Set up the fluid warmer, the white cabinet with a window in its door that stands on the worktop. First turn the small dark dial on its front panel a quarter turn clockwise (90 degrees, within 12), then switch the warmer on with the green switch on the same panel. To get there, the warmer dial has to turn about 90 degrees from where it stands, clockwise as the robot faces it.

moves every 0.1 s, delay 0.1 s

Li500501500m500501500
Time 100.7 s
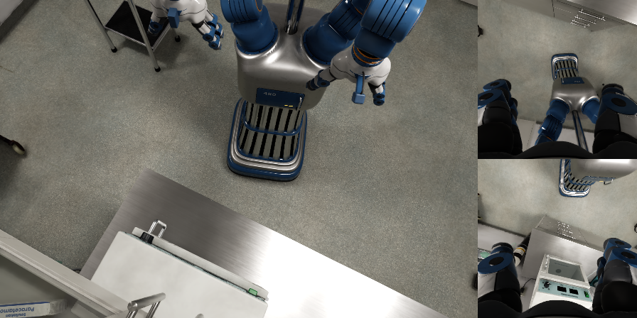C571 R468645372500600500599500485115t500428616i515570617m485570617e473629439 L556653343500600500401500515115t500572616i515429617m485429617e589631404

R499502496498500498500t500505500i500494500m500494500 L499502497498500502500t500495500i500506500m500506500
R498506490495500495500t500511500i500488500m500488500 L497505491496500505500t500488500i500512500m500512500
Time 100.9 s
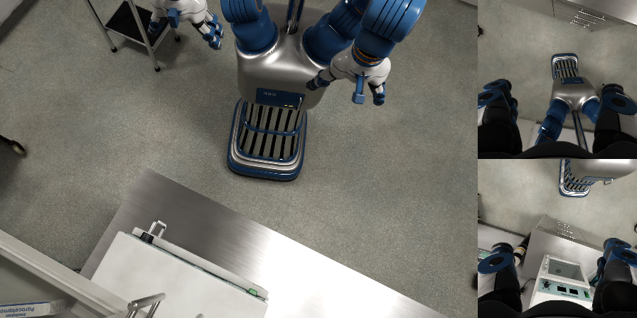C571 R469645372500600500599500485115t500429616i515570618m485570618e473629439 L556653343500600500401500515115t500572616i515430618m485430618e589631404

R496511484491499492500t500511500i500489500m500489500 L494508484493500508500t500488500i500511500m500511500
R494515479488498489500t500510499i500490499m500490499 L492511479491500510500t500490499i500510499m500510499
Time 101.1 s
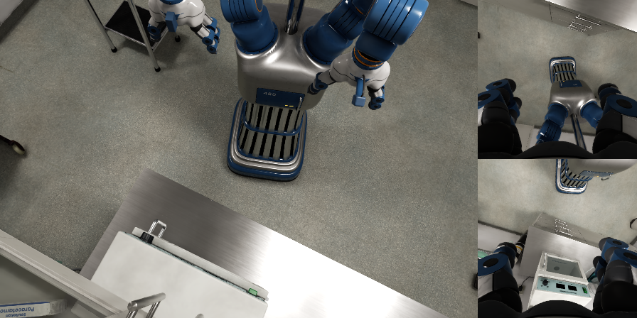C571 R468646370504600497599496485109t500433617i515564618m485564618e472629439 L555654341497600497401497515109t500567617i515436618m485436618e590631405

R493517476487498488500t500510499i500490499m500490499 L492513477490501511500t500490499i500510499m500510499
R493517475486497488500t500511500i500489500m500489500 L491513476489501512500t500489500i500511500m500511500
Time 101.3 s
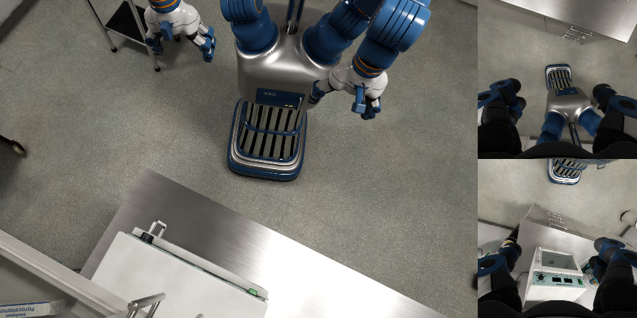C571 R466650364514598486598484488093t500441616i515556618m485556618e471629441 L553657335487599489402489516092t500558616i515444618m485444618e592631405

R494517473486496489500t500511500i500488500m500488500 L491513475489501512500t500488500i500512500m500512500
R493518472485496490500t500512500i500488500m500488500 L492513475488501511500t500488500i500512500m500512500
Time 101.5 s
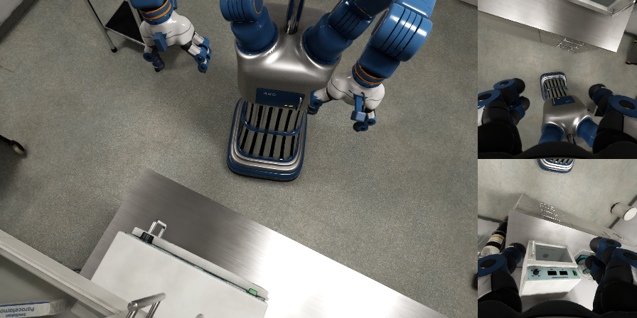C571 R465654358523595477596475492080t500447616i515550618m485550618e470630442 L551660330479596481403482518080t500552616i515450617m485450617e595631406

R492520470485495491500t500511500i500489500m500489500 L491513474488502511500i500507500m500507500
R492522469484494492500t500503500i500497500m500497500 L491514474488502511500t500493499i500506499m500506499
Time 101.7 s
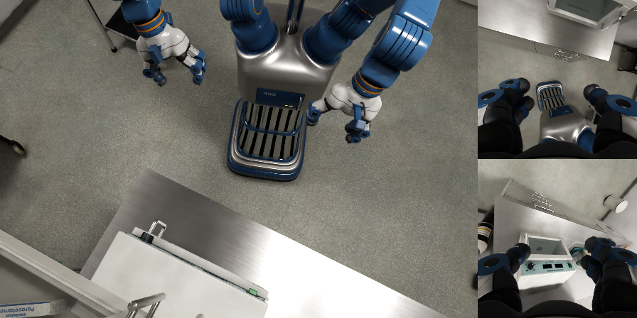C571 R463658352531590468594467499067t500454616i515544618m485544618e469630441 L549663324471592474405476521066t500545616i515456617m485456617e597631407

R492524466484494494500t500512497i500490498m500490498 L490515473487502510500t500498500i500502500m500502500
R492525463483494497500t500504500i500497500m500497500 L490515472487502509500t500496500i500503500m500503500
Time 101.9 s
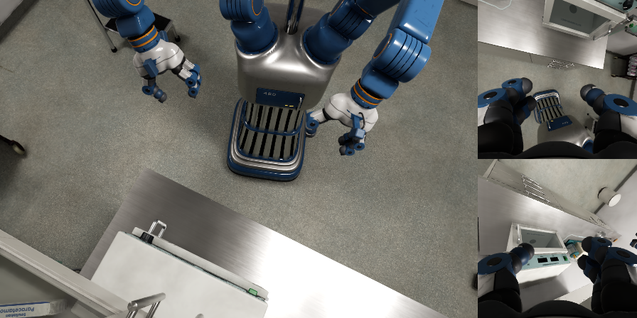C571 R462663345537583459592462507061t500457616i515541618m485541618e467631440 L547666318463587466408470525060t500542616i515459617m485459617e598631407

R491525461482495501500t500510498i500492499m500492499 L489516471486502509500t500486497i500511498m500511498
R491526461483497504500t500499501i500501501m500501501 L489517470486502508500t500498500i500502500m500502500
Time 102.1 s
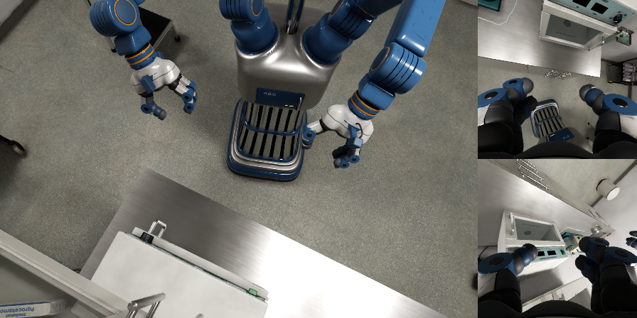C571 R460669337540577451591463516052t500462615i515537617m485537617e465633437 L545670312457580459410467529057t500540616i515460617m485460617e599632406

R492526463484499507500 L490517470485502506500t500494498i500506499m500506499
R493524465484502510500 L489517470485501506500t500505501i500497501m500497501
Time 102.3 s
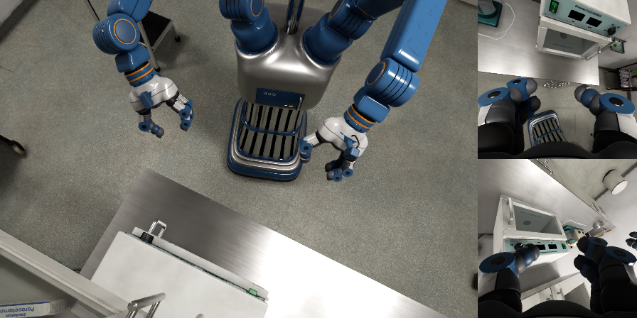C571 R458675328538572442592468522049t500464615i515536617m485536617e463634434 L543673306452573451413466534048t500535615i515464617m485464617e599633404

R494522468485504512500i500501500m500501500 L488517469485500505500
R495520470487505512500 L489517469484499504500i500497501m500497501
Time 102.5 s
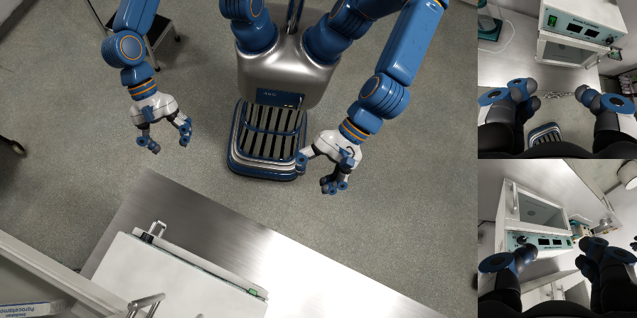C571 R456680321532567433595478523053t500462616i515537618m485537618e462636431 L540677299449565444414466538049t500536615i515464617m485464617e599634401

R495518472488507512500 L488518469484498503500
R496517475488508512500 L488518468484497502500
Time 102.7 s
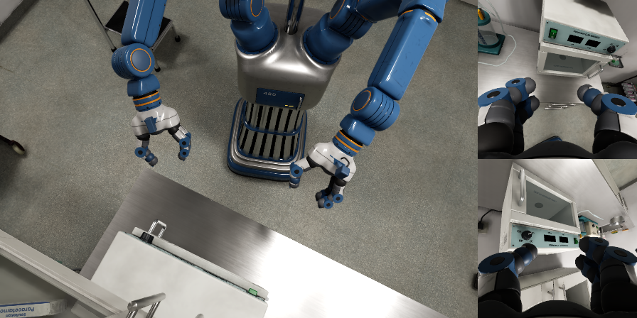C571 R455684314523563426597489520053t500462616i515537618m485537618e462637429 L538681292448557436415469541054t500539616i515462617m485462617e599636397

R496515476488509512500 L488518469484495501500
R497515477489509512500 L488517470485494501500
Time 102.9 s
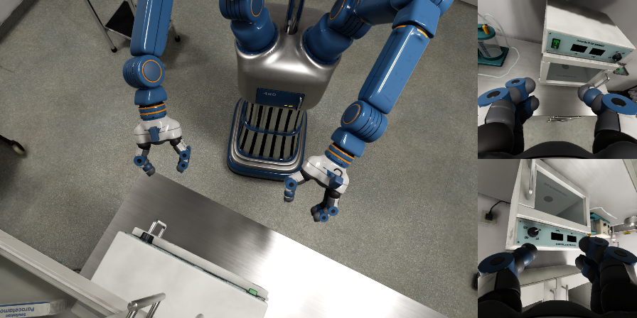C571 R454687310515560421599496516053t500461616i515537618m485537618e462637427 L536684287449551431414471542054t500539616i515462617m485462617e598639392

R497515478489510511500 L487516471485494501500
R497514479489510511500 L488516471485493501500
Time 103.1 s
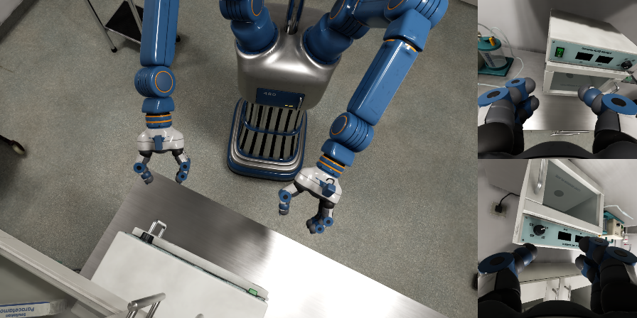C571 R452691304502552415599508507053t500461616i515537618m485537618e462638424 L533689278452540422412476541054t500539616i515462617m485462617e594642387

R497513480489511510500 L489517471486492500500
R497513480489511510500 L489516472487491500500
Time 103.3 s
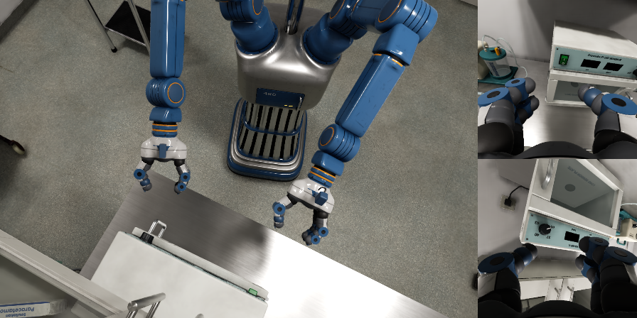C571 R452694299491545411599516499053t500461616i515537618m485537618e464639420 L530692272457531415410480539054t500539616i515462617m485462617e590646382

R497513481490512510500 L489515473487491501500
R497513481490512509500 L489515473487490502500
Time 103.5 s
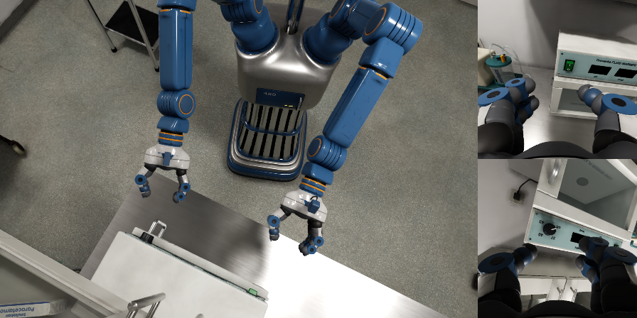C571 R451697295481537409597523489053t500461616i515537618m485537618e467641414 L528696266462523410408483535054t500539616i515462617m485462617e584651378

R498511483490511508500 L490514475488490502500
R497510485491510507500 L491512479490492501500e470528487
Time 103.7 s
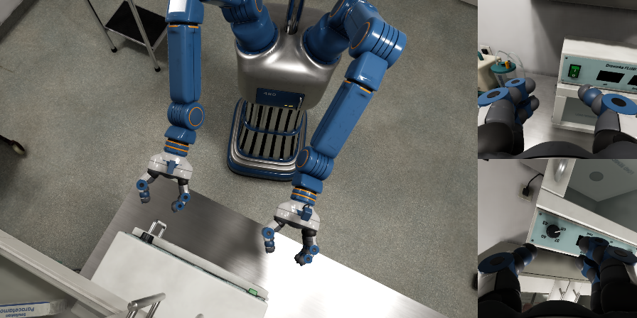C571 R450700292473531409594527481053t500461616i515537618m485537618e470643408 L526698261467516407406485531054t500539616i515462617m485462617e577657374

R497507490493508505500 L493508485493494501500
R499504494495505503500 L495504491495496501500
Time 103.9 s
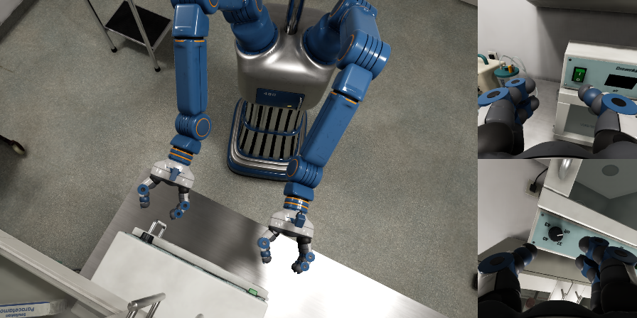C571 R449703288463521410590531470053t500461616i515537618m485537618e473647402 L524702255474507404404486525054t500539616i515462617m485462617e571663371

R500501497497502502500 L499502496497497501500
R501500500499501501500
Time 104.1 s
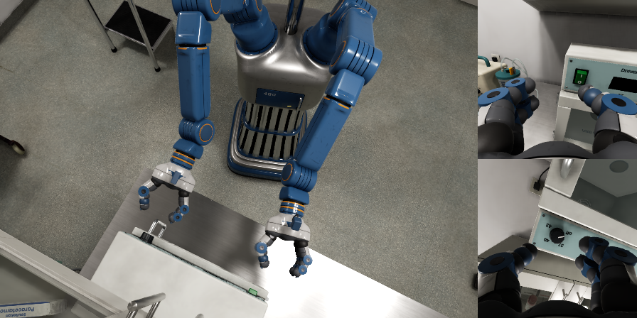C571 R449703287460518410589532467053t500461616i515537618m485537618e474649399 L523703254476504403404486523054t500539616i515462617m485462617e568667369

hold
hold
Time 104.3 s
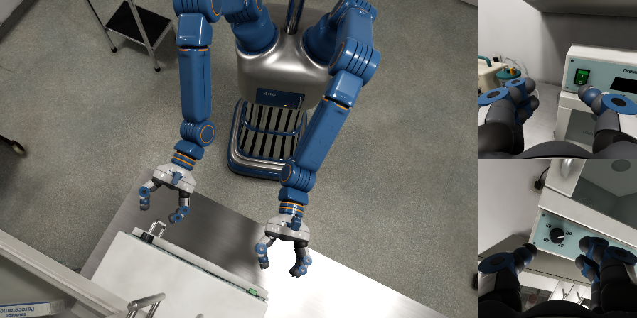C571 R449703287459517410588532466053t500461616i515537618m485537618e474649399 L523703253477504403403486522054t500539616i515462617m485462617e567668369

hold
hold
R499500498t500501500i500499500m500499500
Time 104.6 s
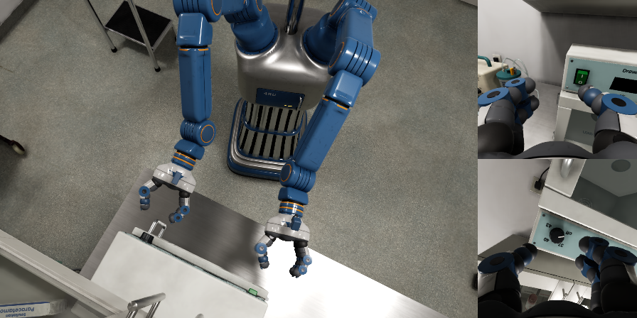C571 R449703287459517410588532466053t500461616i515537618m485537618e474649399 L523703254477504403403486522054t500539616i515462617m485462617e567667369

R496501491498500503500t500505500i500495500m500495500e496509492
R492503483496500507500
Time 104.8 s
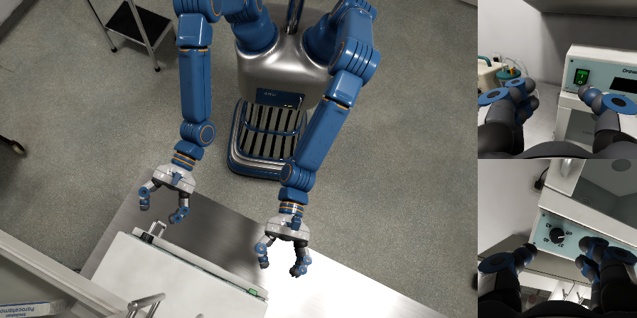C571 R449703286459517410588532466052t500462616i515537618m485537618e474649398 L523703254477504403403486522054t500539616i515462617m485462617e567667369

R490504478495499508500t500505500i500495500m500495500
R490504477495499508500t500505500i500495500m500495500
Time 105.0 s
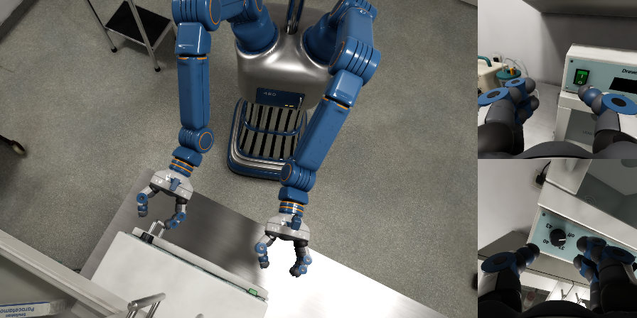C571 R447704281458511410586536465046t500465616i515534618m485534618e473653395 L523703254477504403404486522054t500539616i515462617m485462617e567667369

R491502482496500507500t500506500i500495500m500495500
R493500487496500506500t500505500i500495500m500495500 L500499501
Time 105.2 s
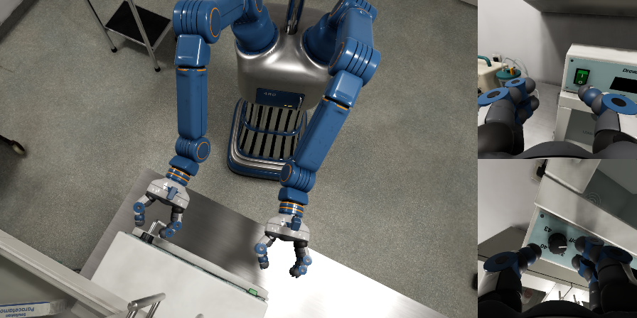C571 R445705276458506409584540464041t500468616i515531618m485531618e473658391 L523703254477504403403486522054t500539616i515462617m485462617e567667369

R496499491497500504500t500506500i500495500m500495500
R497500494498500503500t500506500i500495500m500495500
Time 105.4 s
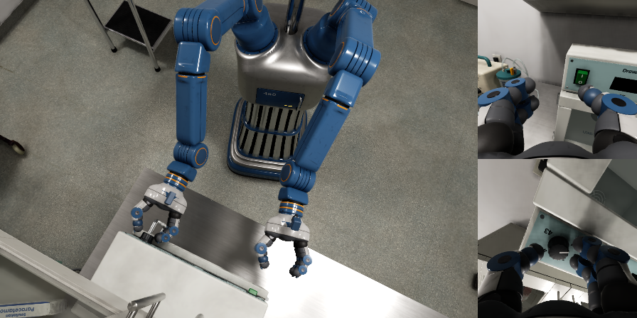C571 R444705274458503409583542463036t500470616i515529618m485529618e473662388 L523703254477504403404486522054t500539616i515462617m485462617e567667369

Rt500506500i500494500m500494500
Rt500506500i500494500m500494500
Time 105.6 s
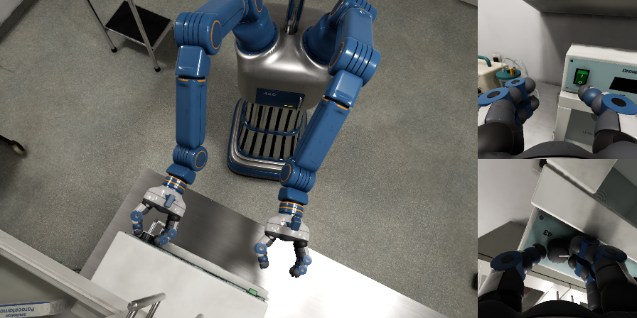C571 R443705272458500409582544462029t500474616i515526618m485526618e474664387 L523703254477504403403486522054t500539616i515462617m485462617e567667369

R500499501i500494500m500494500
Rt500500499i500494500m500494500
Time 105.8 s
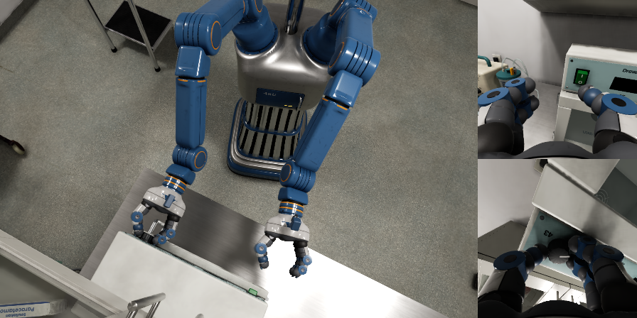C571 R443705272458500409582544462023t500477617i515523618m485523618e473664387 L523703254477504403403486522054t500539616i515462617m485462617e567667369

Rt500499499i500494499m500499499
Rt500503499i500499499m500498499
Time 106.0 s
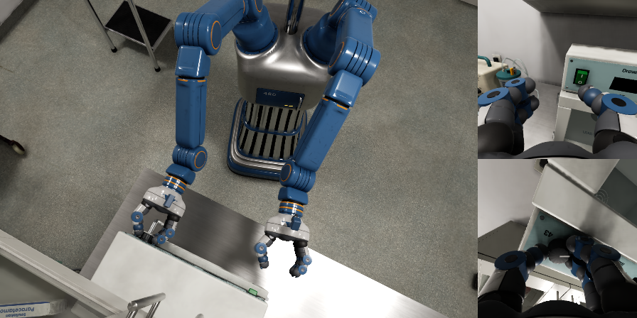C571 R443705272458500409582544462022t500477617i515521618m485522618e473664387 L523703254477504403404486522054t500539616i515462617m485462617e567667369

Rt500513494i500493496m500491495
Rt500520490i500488493m500485493
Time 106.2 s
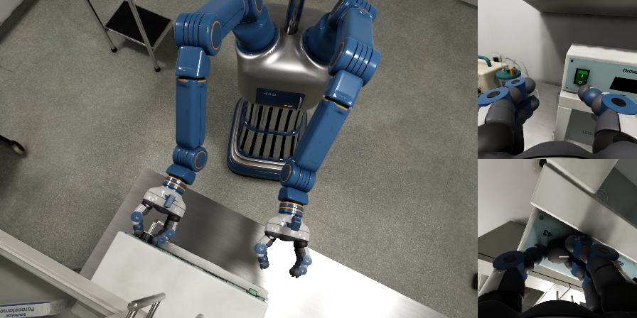C571 R443705272458500409582544462021t500476616i515519618m485521618e473664387 L523703254477504403403486522054t500539616i515462617m485462617e567667369

Rt500519489i500487493m500485492
Ri499487493m501485492
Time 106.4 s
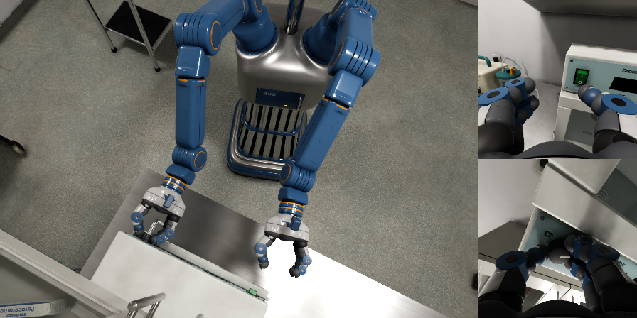C571 R442705272458500409582544462018t500479616i517518617m484521618e473664387 L523703254477504403403486522054t500539616i515462617m485462617e567667369

Rt500519487i497487492m501482490
R501499501499500498500t500522485i497485491m501480488
R501499501494500488500t500523483i496484490m502479487
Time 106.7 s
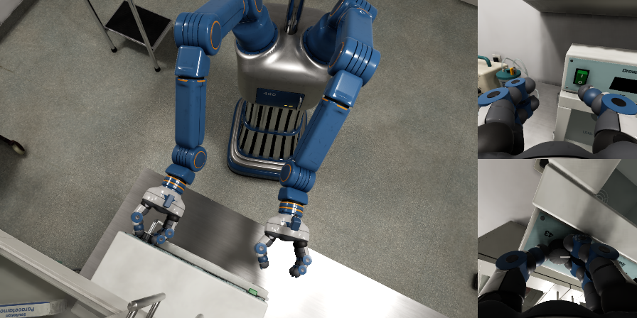C571 R442705272458500409582544463017t500479616i517517616m484521618e473664387 L523703254477504403403486522054t500539616i515462617m485462617e567667369

R502500501489500476500
R502500501484500465500i494486491
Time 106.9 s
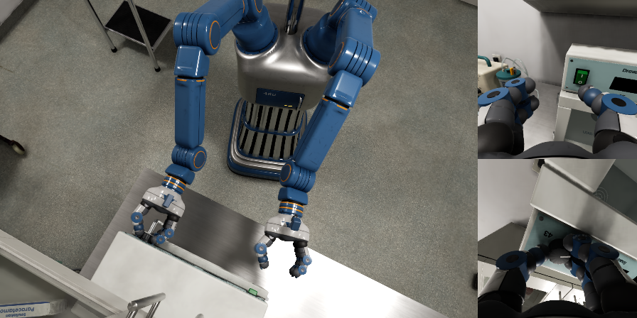C571 R442705272459500409585536461016t500480615i519516616m485521618e472664387 L523703254477504403403486522054t500539616i515462617m485462617e567667369

R502501501481500457500e480508504
R502500501479501454500
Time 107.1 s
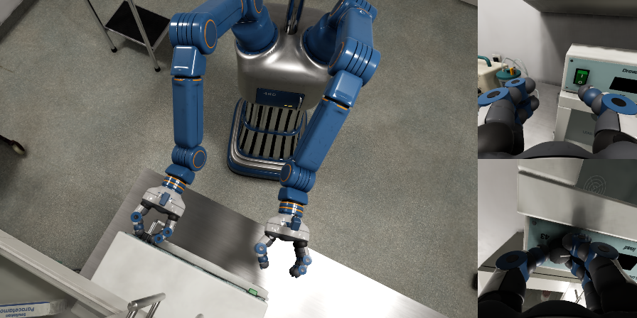C571 R442705272459500409591510459016t500480615i519515616m486521618e469665388 L523703254477504403403486522054t500539616i515462617m485462617e567667369

R502500501479501454500
R502500501479500455500
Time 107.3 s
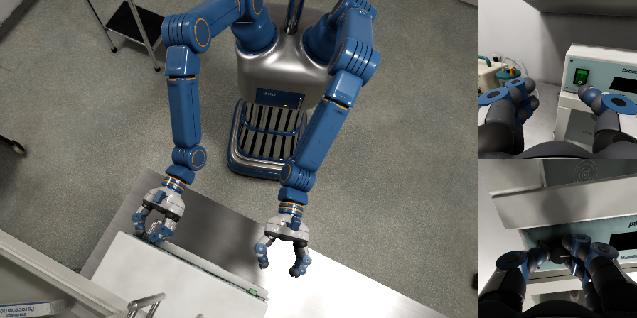C571 R443706272459500409587473460016t500480615i519515616m485521618e465667389 L523703254477504403403486522054t500539616i515462617m485462617e567667369

R502499501480500456500t500521486i492489493m500480488e482511504
R502499501482500460500t500519488i492490494m501481489
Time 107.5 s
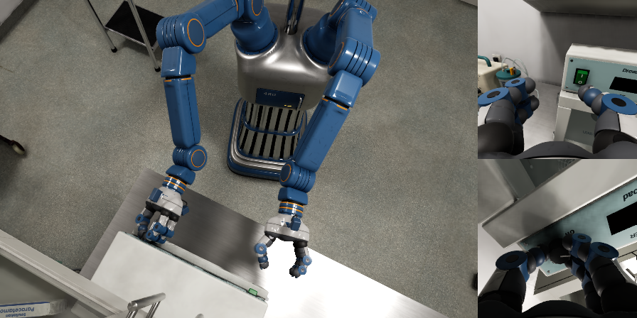C571 R443706272459500409573439467016t500480615i519515616m485521618e461669390 L523703253477504403403486522054t500539616i515462617m485462617e567667369

R502498501485501467500i491491494m501482489
R501498501492501481500i492490494m502482489
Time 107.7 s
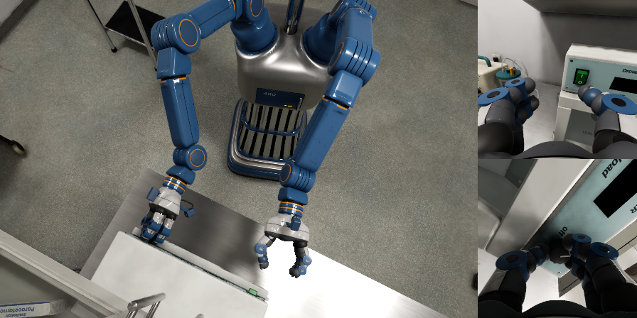C571 R443706272459500409550417477016t500480616i518516616m484521618e457671391 L523703253477504403403486522054t500539616i515462617m485462617e567667369

Rt500521485i491488492m501480487
Rt500523483i491486491m502478486
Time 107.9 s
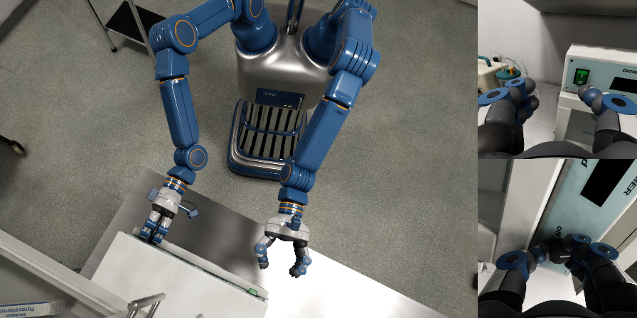C571 R443706272458500409536408483016t500479616i518516616m485521618e456672391 L523703253477504403403486522054t500539616i515462617m485462617e567667369

hold
hold
hold
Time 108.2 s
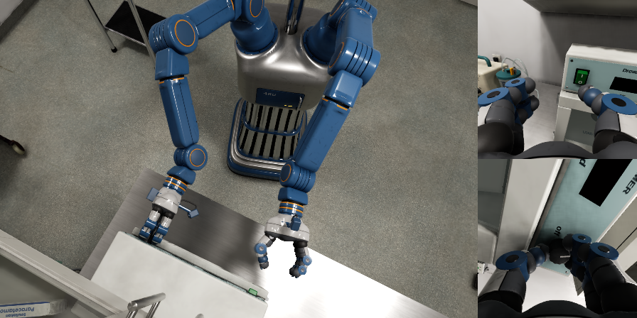C571 R443706272458500409536408483016t500479616i518516616m485521618e456672391 L523703253477504403403486522054t500539616i515462617m485462617e567667369

R501497502
Rt501523483i490487491m503478486
R501497503
hold
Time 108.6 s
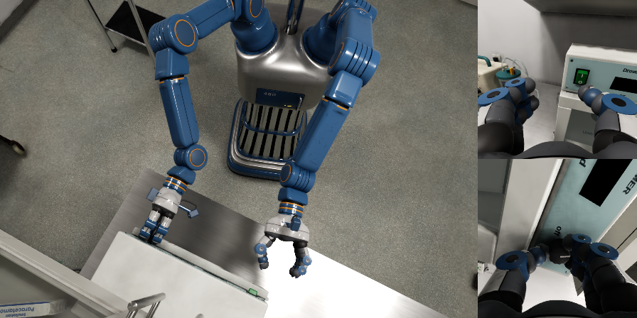C571 R443706272458500409536408483016t500479616i518516616m485521618e456672391 L523703253477504403403486522054t500539616i515462617m485462617e567667369

hold
R502496503t500514492i497492495m502487493 L498497494
R502496504t500501500i499499500m500499500 L495497487499501500500
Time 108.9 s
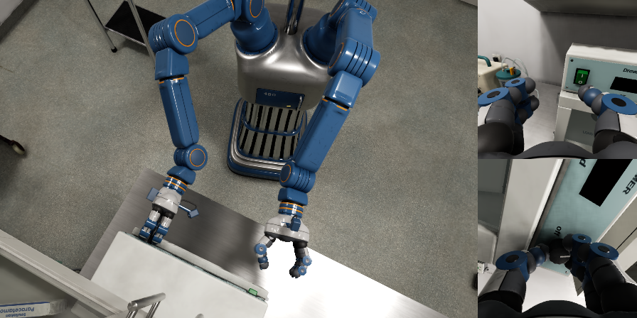C571 R443706272458500409536408483016t500479616i518516616m485521618e456672391 L523703253477504403403486522054t500539616i515462617m485462617e567667369

R503495505t500499500i500501500m500501500 L493498482
R504495507499500500500t500499500i500502500m500502500 L493498482
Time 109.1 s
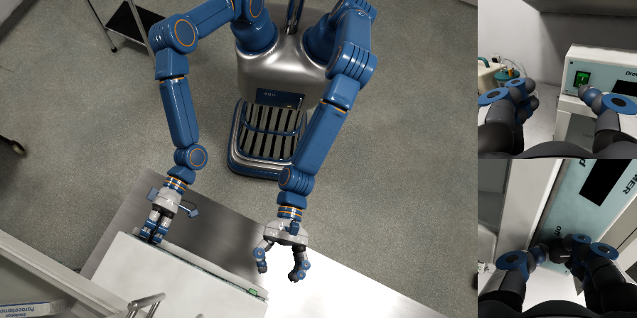C571 R443706272458501409536408483017t500479616i518516616m485521618e456672391 L522703251477504403404486522054t500539616i515462617m485462617e566671368

R505495512t500500499i500503500m500503500 L494498485
R507496517t500500498i500504500m500504500 L495498489
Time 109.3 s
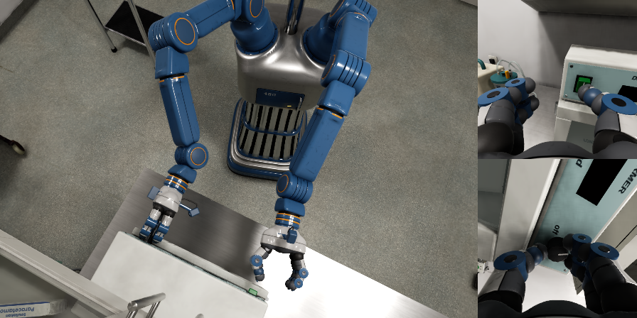C571 R444705273458500409536408484021t500475617i518516616m485521618e456671392 L520702246476503403404486523054t500539616i515462617m485462617e563676366

R510496523t500494499i499510501m500508500 L496498491500500500500
R512498527t500488500i498516501m500512500e495485515 L496499492
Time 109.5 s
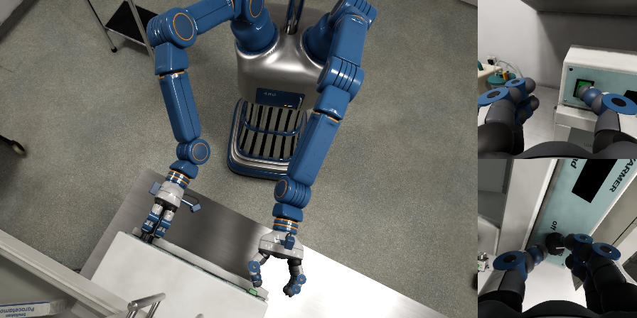C571 R445704276458500409536408484022t500476617i518518616m485523618e455668394 L519702243476503403404486523054t500539616i515462617m485462617e561681365

R513499529t500488500i498516501m500512500e495485516 L497501492
R513500529t500491500i498512501e497484515 L497501493
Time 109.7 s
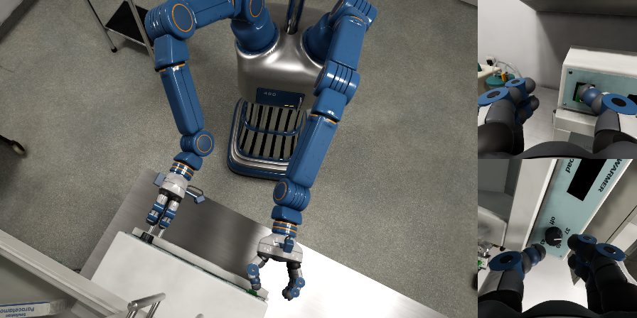C571 R448703283459500409536408484033t500471616i518524617m485528618e454665397 L518702241476503403404486523054t500539615i515462617m485462617e560685364

R511501523e499486513 L498501493
R508503515e499490509 L501502494t500504502
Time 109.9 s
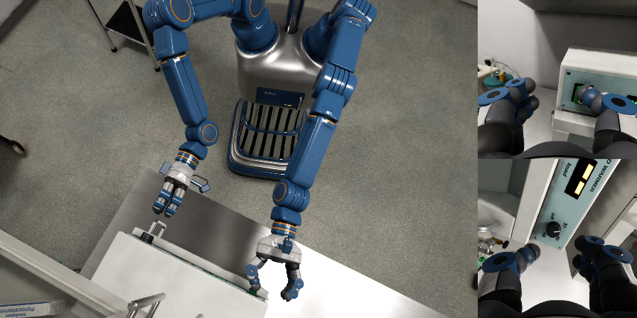C571 R451703290458499409536408484047t500464616i516533617m485534618e454661400 L517702241475503403404486524051t500536614i515462617m485462617e559688363

R503504507 L507502502t500506503
L512502513t500507503
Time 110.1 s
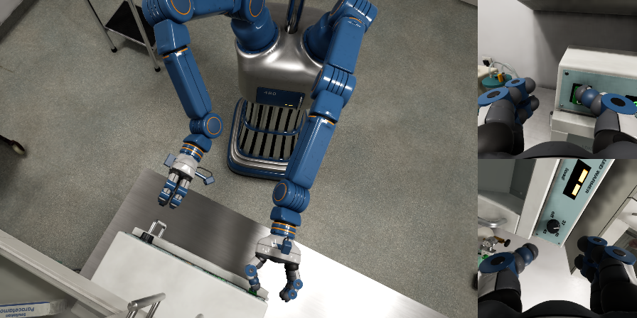C571 R454703294459500409536408484051t500462616i516535618m485536618e454659403 L516702241474504404404486525050t500535614i515462617m485462617e559688363

L515502529
L517497541t500501500
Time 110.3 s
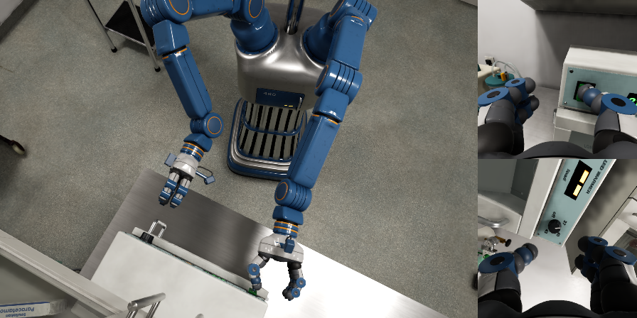C571 R453704294458500409535408484052t500462616i516536618m485537618e454659403 L519703242476504403404486524055t500540616i515462617m485462617e562681364

L517497542t500499500
L514499534t500498499e514468516
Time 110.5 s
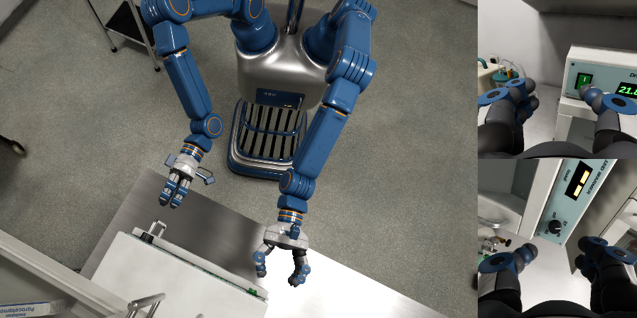C571 R453703294458500409536408484052t500462616i516536618m485537618e454659403 L523702251476503403404486523056t500541617i515462617m485462617e567670368

L508500519
L502500507
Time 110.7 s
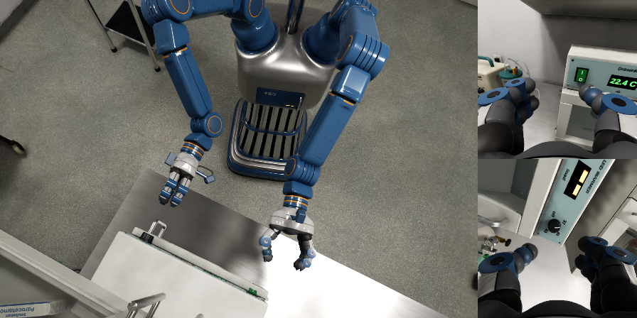C571 R453703294458500409536408484052t500462616i516536618m485537618e454659403 L526702259476503403404486523056t500540616i515462617m485462617e571662371

hold
hold
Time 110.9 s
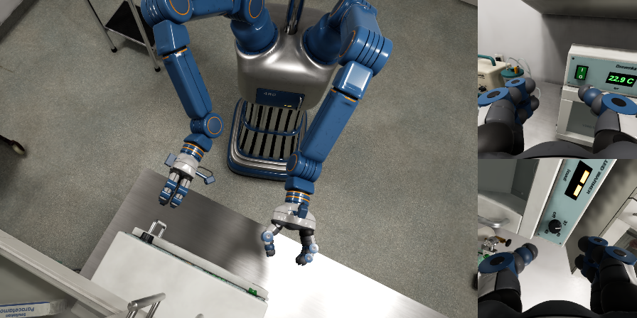C571 R453704294458500409536408484052t500462616i516536618m485537618e454659403 L527702260476503403404486523054t500539616i515462617m485462617e571661372

R500499500
L500499501
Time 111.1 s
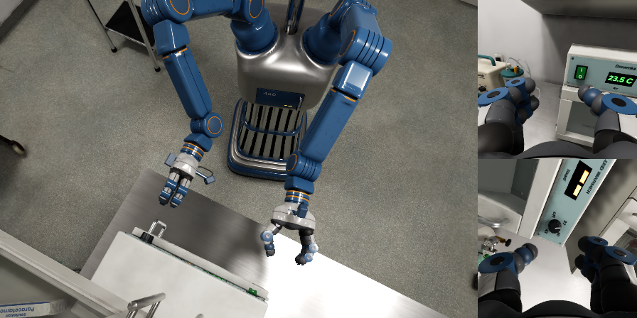C571 R453703294458500409536408484052t500462616i516536618m485537618e454659403 L527702260476503403404486523054t500539616i515462617m485462617e571661372

hold
hold
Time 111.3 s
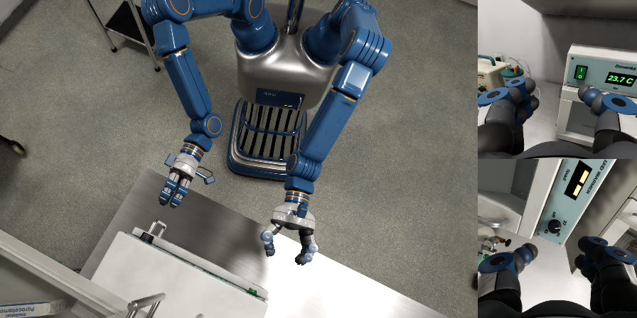C571 R453703294458500409536408484052t500462616i516536618m485537618e454659403 L527702260476503403404486523054t500539616i515462617m485462617e571661372

hold
hold
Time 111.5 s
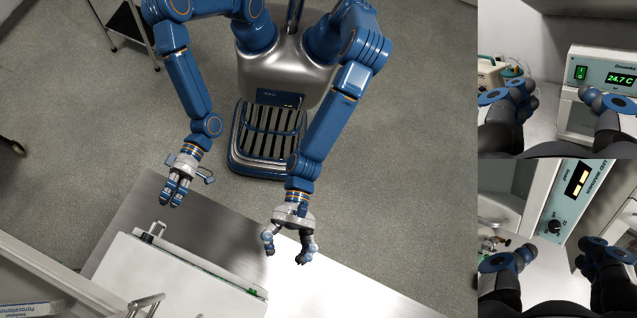C571 R453703294458500409536408484052t500462616i516536618m485537618e454659403 L527702261476503403404486523054t500539616i515462617m485462617e571661372

hold
hold
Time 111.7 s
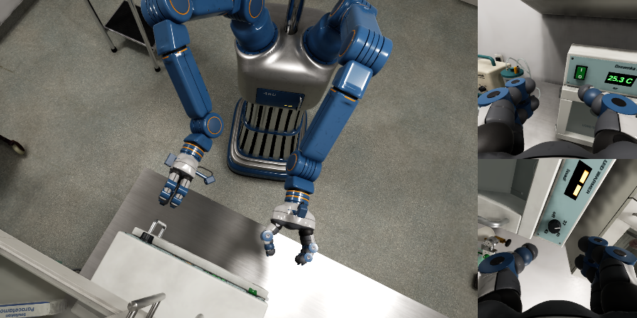C571 R453703294458500409536408484052t500462616i516536618m485537618e454659403 L527702261476503403404486523054t500539616i515462617m485462617e571661372

hold
hold
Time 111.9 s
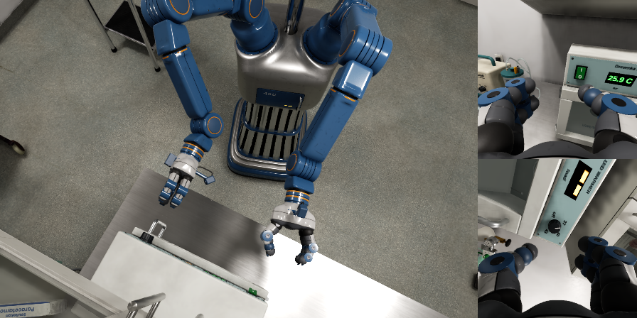C571 R453703294458500409536408484052t500462616i516536618m485537618e454659403 L527702261476503403404486523054t500539616i515462617m485462617e571661372

hold
hold
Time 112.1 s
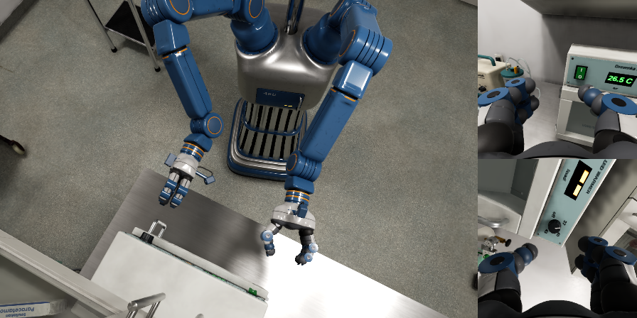C571 R453703294458500409536408484052t500462616i516536618m485537618e454659403 L527702261476503403404486523054t500539616i515462617m485462617e571661372

hold
hold
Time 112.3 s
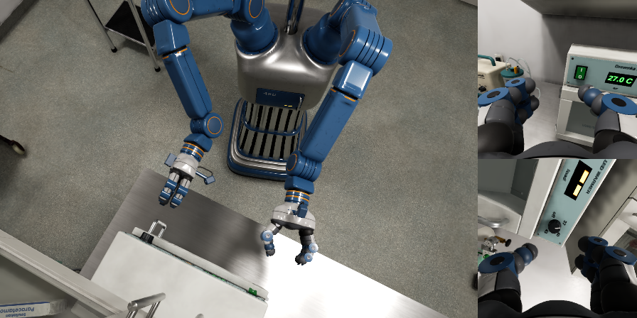C571 R453703294458500409536408484052t500462616i516536618m485537618e454659403 L527702261476503403404486523054t500539616i515462617m485462617e571661372

done
